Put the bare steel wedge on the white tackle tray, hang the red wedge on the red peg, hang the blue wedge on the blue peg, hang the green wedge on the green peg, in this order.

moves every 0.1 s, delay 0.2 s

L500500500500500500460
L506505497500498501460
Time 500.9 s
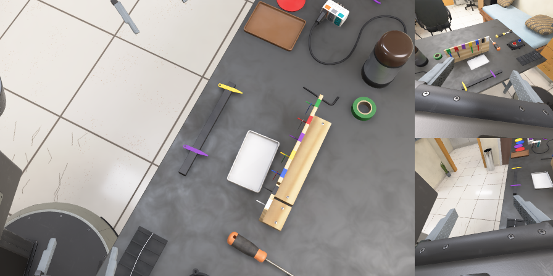C569 R436762287511539591599506486110e430752164 L473740402554545429416522451110e368713444

L517514494500496502460
L529524489500494503460
L538531487499491504460
L542535485499490505460
L543536484500489505472
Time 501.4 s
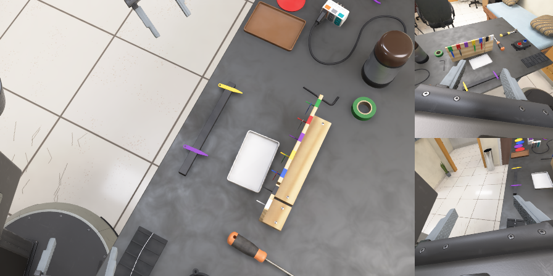C569 R436762287511539591599505486110e430752164 L481747399556547432418519446061e373715445

L543537484500489505500
L543536484500489505500
L543536484499489505500
L543536484499489505500
L543536485500489505500
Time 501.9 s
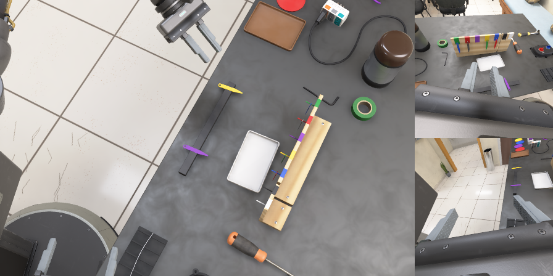C569 R436762287511539591599506486110e430752164 L503765391563552442428511432026e395721446

L543536484500490505500
L543536484500490505500
L543536484500489505500
L542535485500489505500
L541534485500489505500e544518477
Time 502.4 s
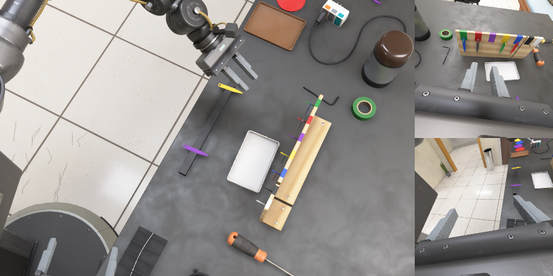C569 R436762287511539591599506486110e430752164 L525783383567557453440505420026e419730441

L535529487500491504500
L527521490500493503500
L515513495
L506505498
L501500500500499500500
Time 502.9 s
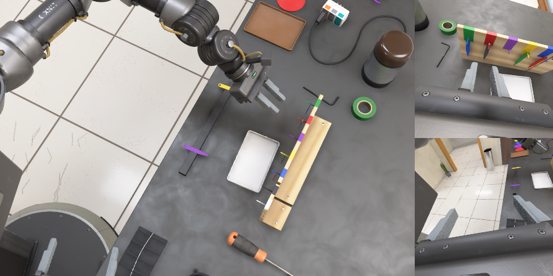C569 R436762287511539591599506486110e430752164 L542798376569562463452500412026e439739431

hold
hold
L500500500
hold
L504504497
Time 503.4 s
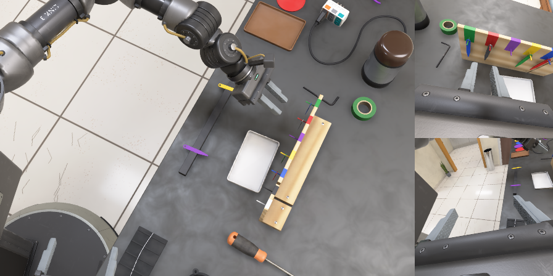C569 R436762287511539591599506486110e430752164 L543799376569562463453500412026e440740430

L510511491
L516518486
L519521485
L519518487
L517511490
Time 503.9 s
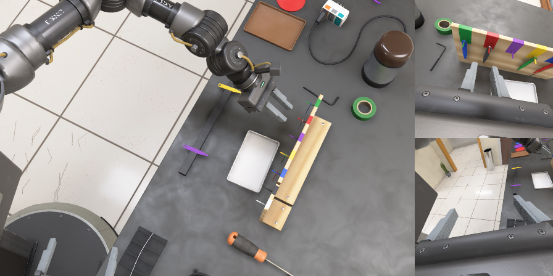C569 R436762287511539591599506486110e430752164 L547804372569562463453500412026e444743426

L514505493
L511501494
L508500495
hold
hold
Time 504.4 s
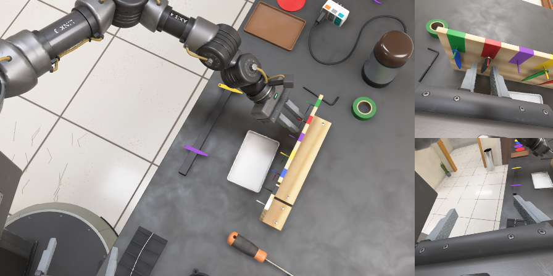C569 R436762287511539591599506486110e430752164 L555808368569562463453500412026e452747419

L499500501500500500483
hold
L500500500
hold
hold
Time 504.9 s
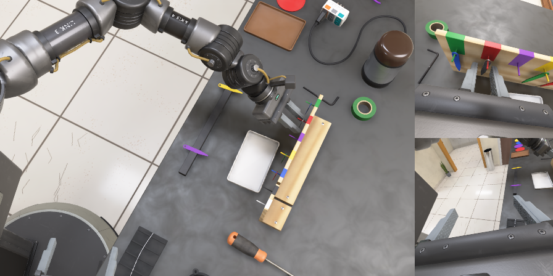C569 R436762287511539591599506486110e430752164 L555808367569562463453500412018e452747418

L500500500500500500497
hold
hold
L497499501
L494498502
L490497505
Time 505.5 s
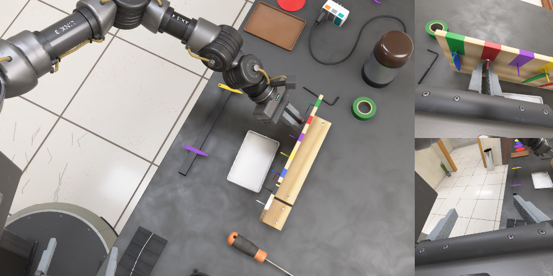C569 R436762287511539591599506486110e430752164 L555808367569562463453500412009e452747418

L486497507
L478497507500499501500
L471496503501497502500
L465497491502493506500
L462500478503489510500
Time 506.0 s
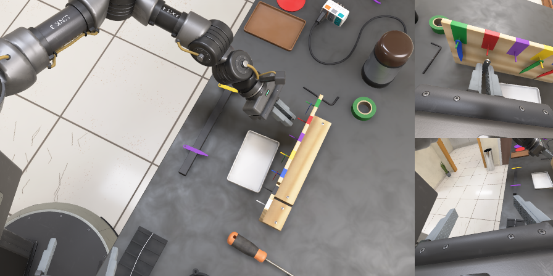C569 R436762287511539591599506486110e430752164 L548807370569563464454500411009e448746423

L460501471503487512500
L460502469504486512500e518493487
L461503472504486512500
L464502475504487511500
L471502480503490509500
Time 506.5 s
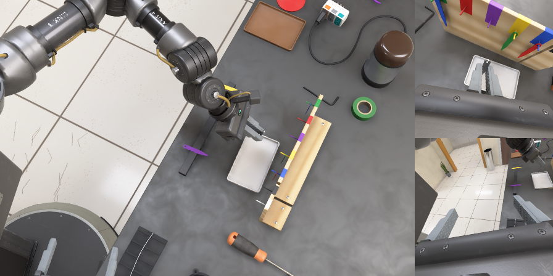C569 R436762287511539591599506486110e430752164 L528807359563576481473498404009e447742424

L480501486502493506500
L490501492502496504500
L496501497
hold
hold
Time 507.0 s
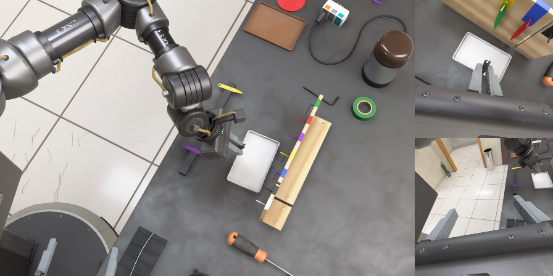C569 R436762287511539591599506486110e430752164 L517808352556583493486500401009e457741415

hold
L505509500
L510518499
L511522499
L508519499
L504517500
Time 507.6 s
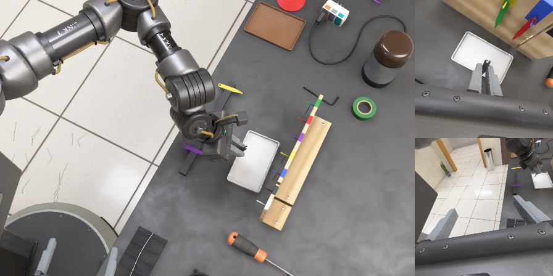C569 R436762287511539591599506486110e430752164 L519811351555583493486501401009e458743413

L502514500
L504510500
L507507499
L509506499
L509509499
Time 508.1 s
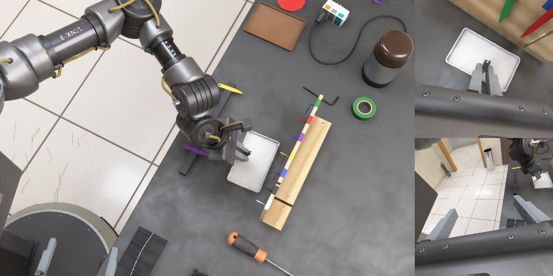C569 R436762287511539591599506486110e430752164 L521819351555583493486501401009e458747412

L508510499
L507511499
L506512499
L505513499
hold
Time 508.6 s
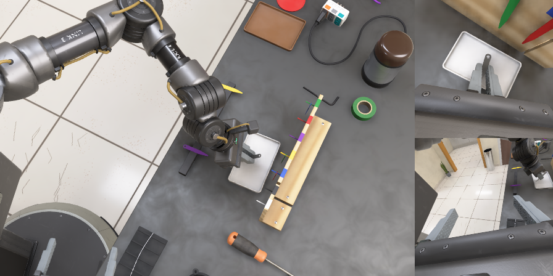C569 R436762287511539591599505486110e430752164 L525822351555583493486500401010e459749410

L500505500
hold
hold
L500500500
hold
hold
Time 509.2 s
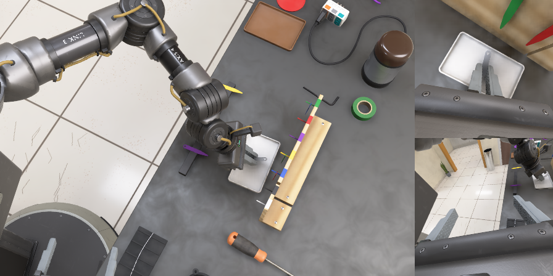C569 R436762287511539591599506486110e430752164 L527825350556583493487500401009e459750409

hold
L500500500500500500517
hold
hold
hold
hold
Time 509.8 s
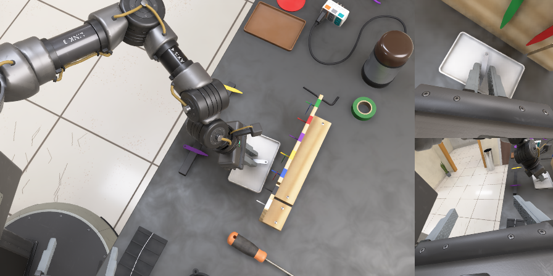C569 R436762287511539591599506486110e430752164 L527825350555583493486500401024e459750409

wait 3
L499489499
L499477498499501498500
L501469493498506495500
L502470489497510492500
L503475485497513489500
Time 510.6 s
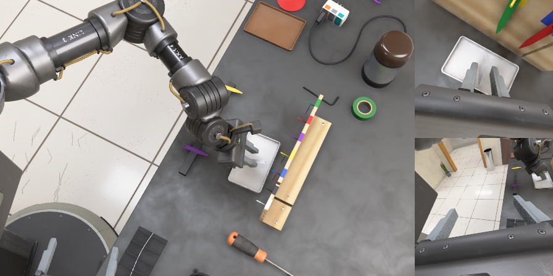C569 R436762287511539591599506486110e430752164 L527819350557582491485500401026e459748410

L503481483496515488500
L503484482496515488500
L503486484496514489500
L503488488497511491500
L502492491498508493500
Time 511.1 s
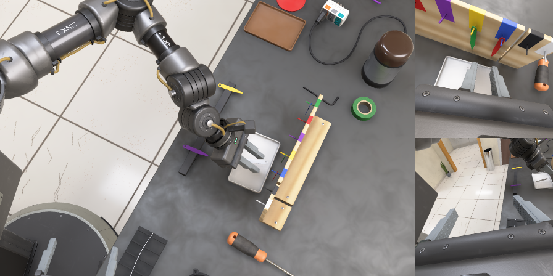C569 R436762287511539591599506486110e430752164 L528808342567569472462499407026e454747417

L501495495498504496500
hold
hold
hold
L507505496
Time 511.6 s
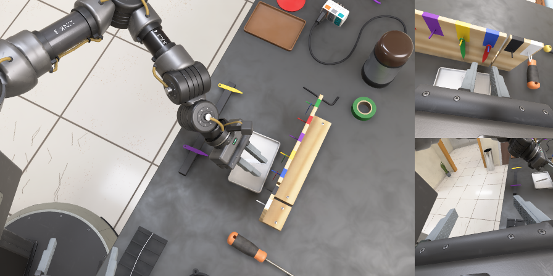C569 R436762287511539591599506486110e430752164 L529805339569563464454500411026e451748419

L515508492
L517508490
L515505492
L511502494
L509500496
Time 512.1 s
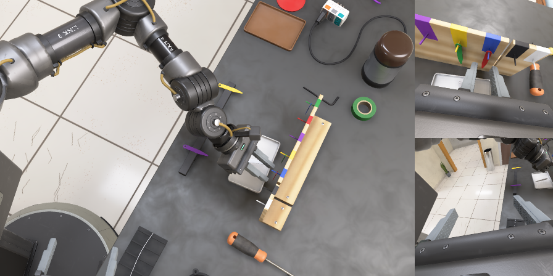C569 R436762287511539591599506486110e430752164 L534808336569563464453500411026e454750416

L506499497
hold
hold
L499500500501500500474
hold
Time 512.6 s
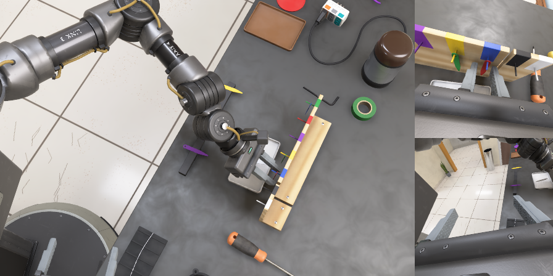C569 R436762287511539591599506486110e430752164 L538808334569563464454500411026e456751413

L500500500500500500500
hold
hold
hold
L497499502
L494498503
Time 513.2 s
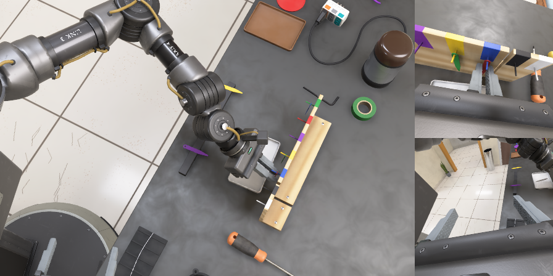C569 R436762287511539591599506486110e430752164 L538808334569563464454500411009e456751413

L490497505
L487497507
L487497514
L491497522
L504498531
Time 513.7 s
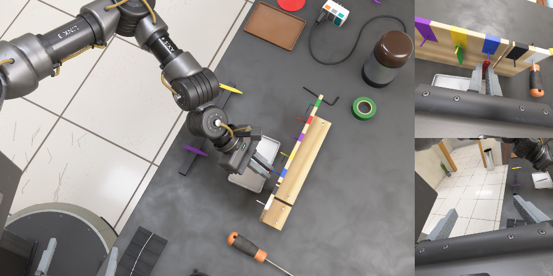C569 R436762287511539591599506486110e430752164 L533807337569563464454500411009e454750415

L518500538
L527501542e494491508
L529500543
L528499542
L524500538
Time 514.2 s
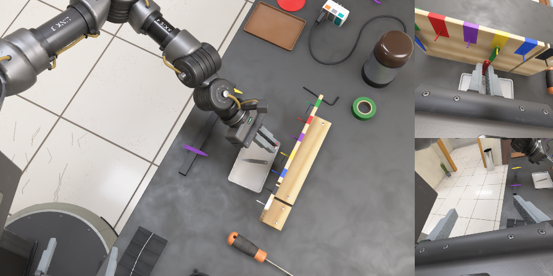C569 R436762287511539591599506486110e430752164 L540807354569563464453500412009e448747422

L519500530
L514500521
L507500510
hold
hold
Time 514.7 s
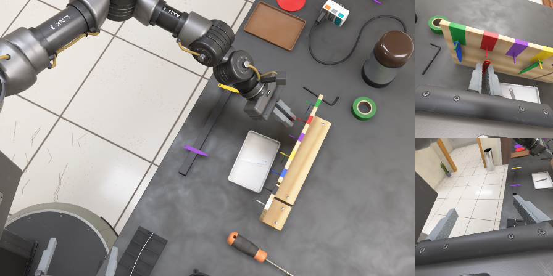C569 R436762287511539591599506486110e430752164 L550807370569563464453500412009e448745422

hold
L500500500
L501500499
L503500498
L504500497
L505501497
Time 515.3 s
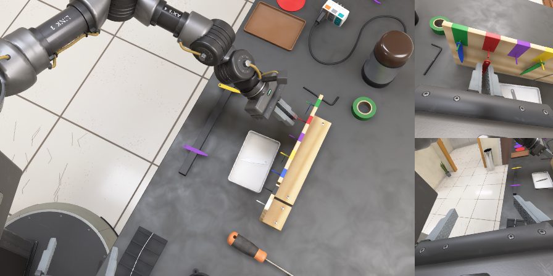C569 R436762287511539591599506486110e430752164 L550807370569563464454500411009e448745422

L505501497
L505501497
L505501497
L505501497
L505501497
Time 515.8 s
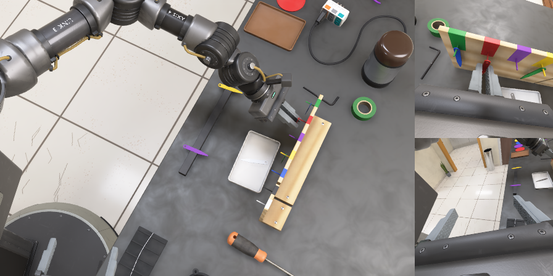C569 R436762287511539591599506486110e430752164 L553807368569563464454500411009e451746420

L504501498
hold
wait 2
L500500500500500500517
hold
hold
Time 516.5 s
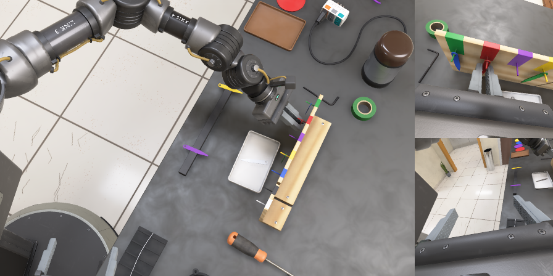C569 R436762287511539591599506486110e430752164 L555808367569563464454500411009e452747418

hold
hold
hold
L489499506
L480499513
L484498524
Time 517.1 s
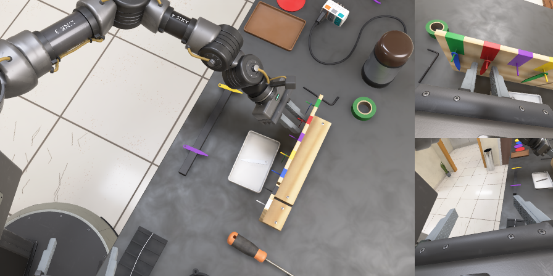C569 R436762287511539591599506486110e430752164 L555808367569563464454500411026e452747418

L497497531
L508498530
L513499523
L510499512
L504499505500500499500
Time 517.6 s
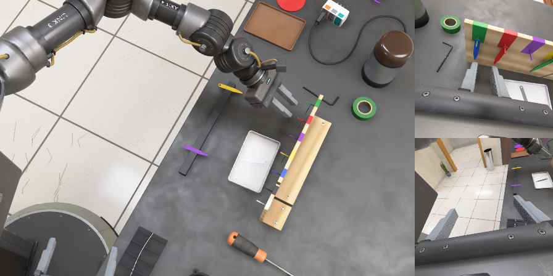C569 R436762287511539591599505486110e430752164 L551807379569563464454500411026e446745424

L500499501
hold
hold
L507501496
L513502493
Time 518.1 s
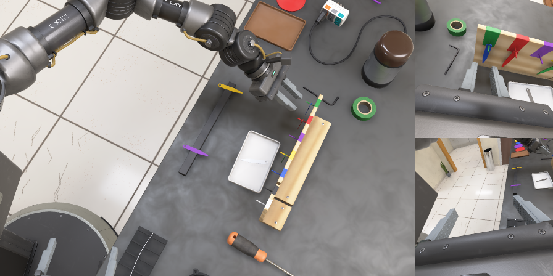C569 R436762287511539591599506486110e430752164 L553807382569562464453500412026e447745423

L515502492
L512502494
L509501495
L507500496
L505500497
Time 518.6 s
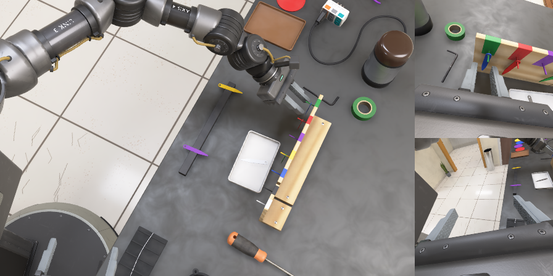C569 R436762287511539591599506486110e430752164 L559808380569562464453500412026e452746419

hold
hold
L500499501500500500474
hold
hold
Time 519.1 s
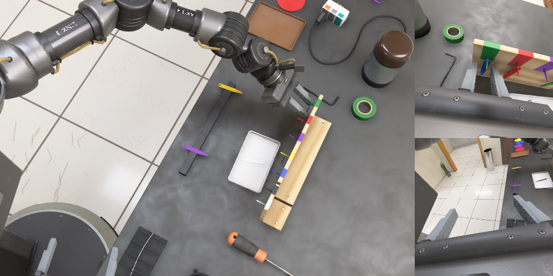C569 R436762287511539591599506486110e430752164 L561808378569562464453500412026e454747417

hold
hold
hold
hold
hold
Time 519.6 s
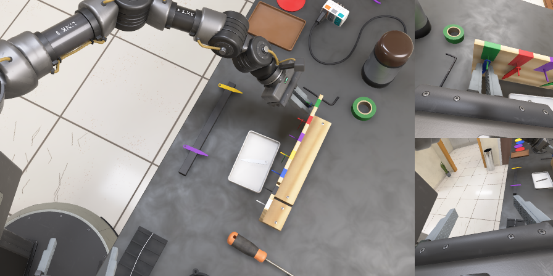C569 R436762287511539591599506486110e430752164 L561808379569562464453500412009e454747417

L497499501
L494498503
L490497505
L486497505
L480497502
L476497494
L476498478
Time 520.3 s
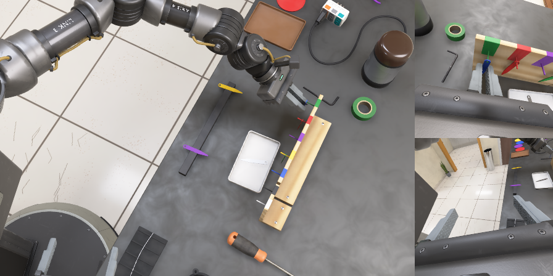C569 R436762287511539591599506486110e430752164 L557807380569562464454500411009e450746420

L478499462
L479501452e501500499
L479501450
L479500450
L479501451
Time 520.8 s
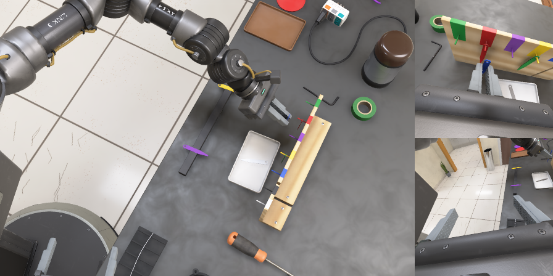C569 R436762287511539591599506486110e430752164 L546806368569562464454500411009e446745424

L480501454
L482501456
L486500466
L490500476
L494500488
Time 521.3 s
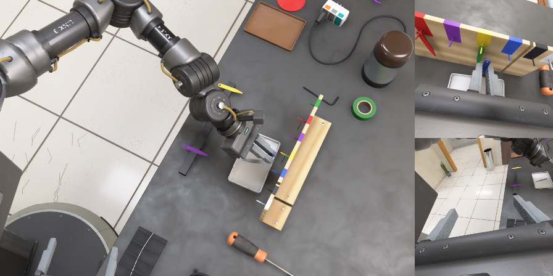C569 R436762287511539591599506486110e430752164 L535807343569562464453500411009e451749419

hold
hold
hold
L501500499
L503500498
L504500497
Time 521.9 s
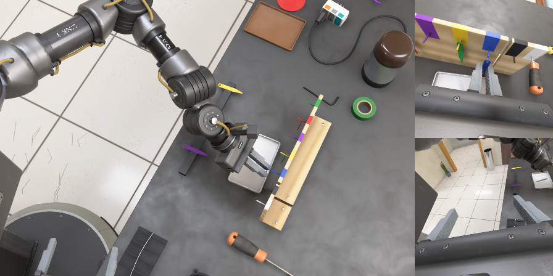C569 R436762287511539591599506486110e430752164 L532807337569562464453500412009e453750417

L505500497
L505500497
L505501497
L505501497
L505501497
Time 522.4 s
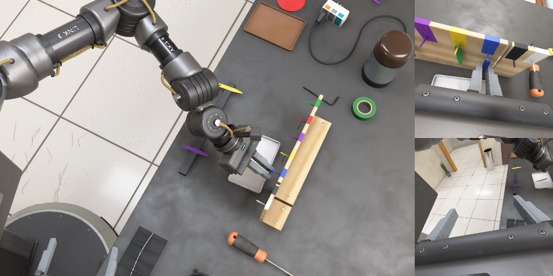C569 R436762287511539591599506486110e430752164 L534807336569563464453500412009e454751415

L506501497
L505501498
hold
hold
hold
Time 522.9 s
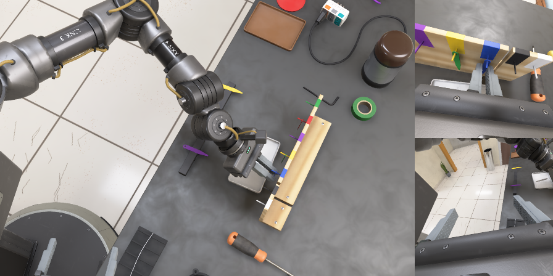C569 R436762287511539591599506486110e430752164 L537808334569563464453500412009e456751413

L499500500500500500517
hold
hold
hold
hold
hold
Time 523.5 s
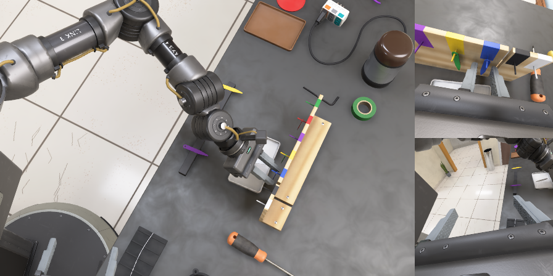C569 R436762287511539591599506486110e430752164 L537808334569562464453500412026e456751413

L489499506
L480499513
L485499524
L498498531
L509499530e490491512
L513499523e495492507
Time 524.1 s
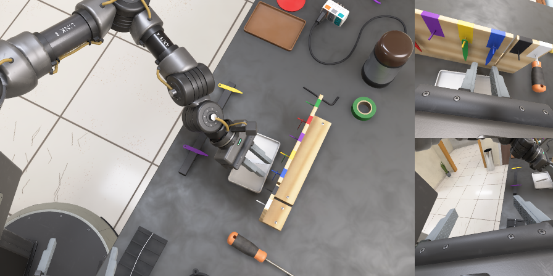C569 R436762287511539591599505486110e430752164 L532807341569562464453500412026e451750418

L510499512
L504499505499500500500
hold
L500500500500500500500
hold
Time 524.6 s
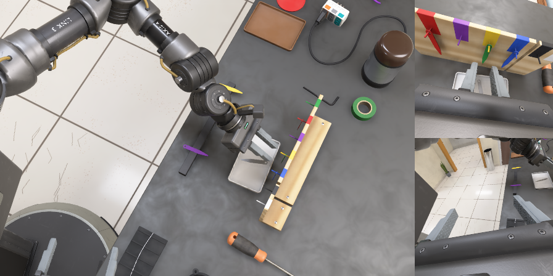C569 R436762287511539591599506486110e430752164 L536807349569562463453500412026e448747422

hold
hold
L506501496
L512503493
L515503492
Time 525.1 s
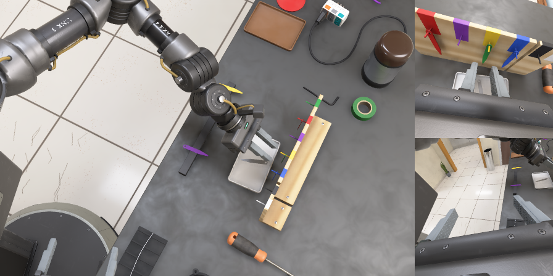C569 R436762287511539591599506486110e430752164 L536807349569562463453500412026e448747422

L512502493
L510500495
L508500496
hold
L502500499
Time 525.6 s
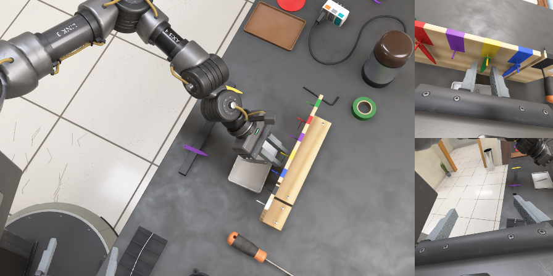C569 R436762287511539591599506486110e430752164 L543808345569562463453500412026e453749417

hold
L500500500500500500474
hold
hold
hold
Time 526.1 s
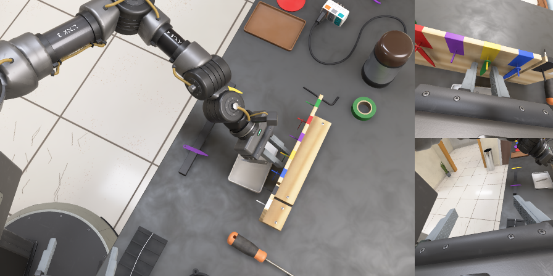C569 R436762287511539591599506486110e430752164 L544808345569562463453500412024e454749416

hold
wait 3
L497499501
L494498503
L490497505
L487497508
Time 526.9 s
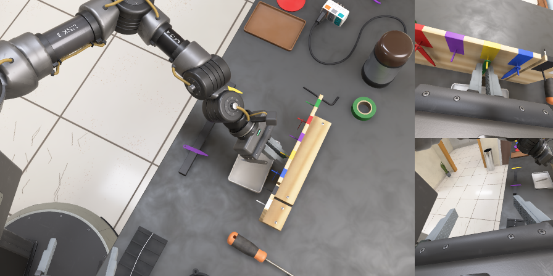C569 R436762287511539591599506486110e430752164 L543808345569562463453500412009e454749416

L487497514
L491497521
L504498531
L518499539
L527500543
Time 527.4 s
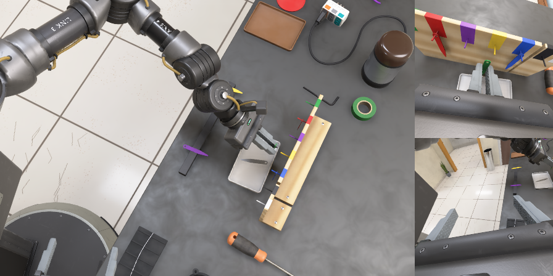C569 R436762287511539591599506486110e430752164 L538807353569562463453500412009e448747422

L529500543
L528500541
L525500538
L519500530
L513500520
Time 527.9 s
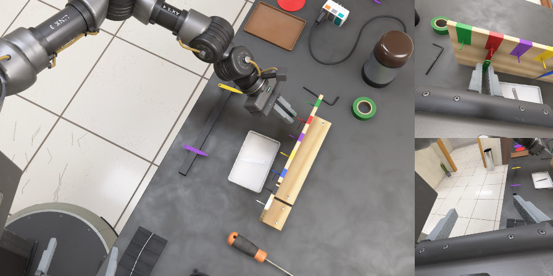C569 R436762287511539591599506486110e430752164 L551807374569562463453499412009e447746423

L507500510
hold
hold
hold
L501500499
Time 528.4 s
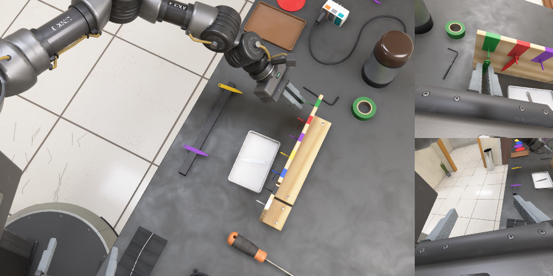C569 R436762287511539591599506486110e430752164 L556807381569562463453500412009e449746421

L503500499
L504500498
L505500498
L505501497
L505501497
L505501497
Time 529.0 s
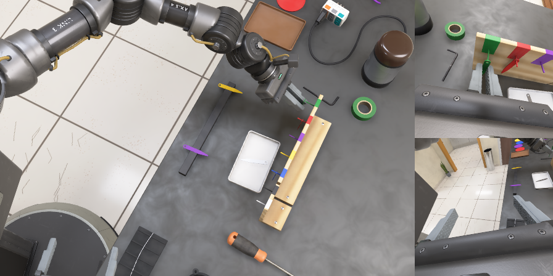C569 R436762287511539591599506486110e430752164 L558807380569562463453500412009e451746420

L505501497
L505501497
L504501497
hold
hold
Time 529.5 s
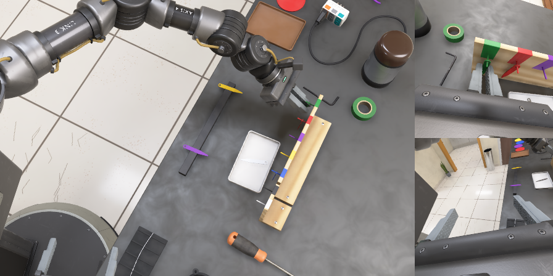C569 R436762287511539591599506486110e430752164 L560808379569562463453500412009e453747417

hold
L500499500500500500517
hold
hold
L500500500
hold
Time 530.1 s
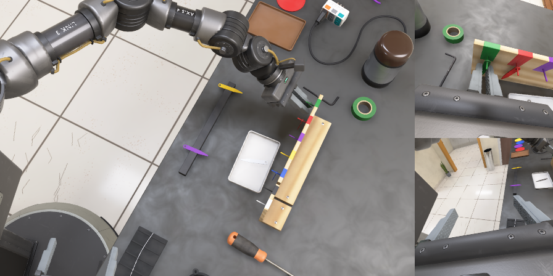C569 R436762287511539591599506486110e430752164 L561808378569562463453500412010e454747417

hold
L495500503
L484500508
L473497514500500500540
L465491518500500500540e469486529
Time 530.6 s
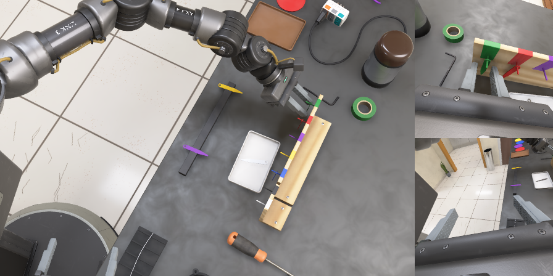C569 R436762287511539591599506486110e430752164 L560808379569562463453500412026e453747417

L461483520500500500539
L459475521
L461473519
L469478515
L480486510
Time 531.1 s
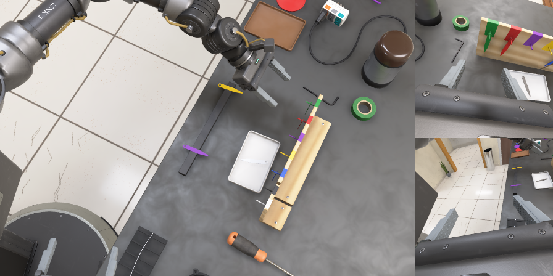C569 R436762287511539591599506486110e430752164 L541800389569563464454500411070e438740431

L492493505
hold
hold
L500500499
hold
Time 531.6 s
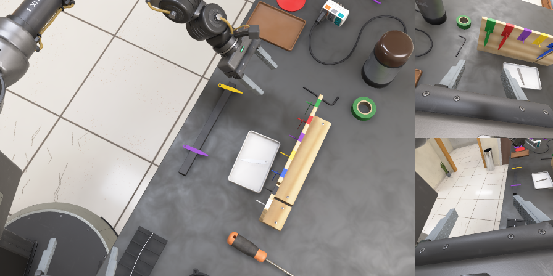C569 R436762287511539591599506486110e430752164 L534795392569563464453500412070e429735437

hold
hold
hold
hold
hold
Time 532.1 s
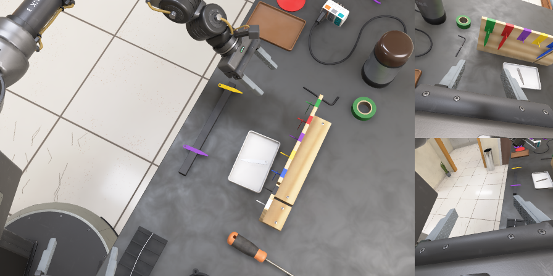C569 R436762287511539591599506486110e431752164 L534795392569563463453500412070e429735437

hold
hold
hold
hold
hold
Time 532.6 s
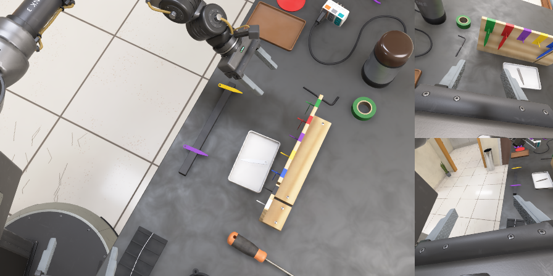C569 R436762287511539591599506486110e431752164 L534795392569563463453500412070e429735437

done
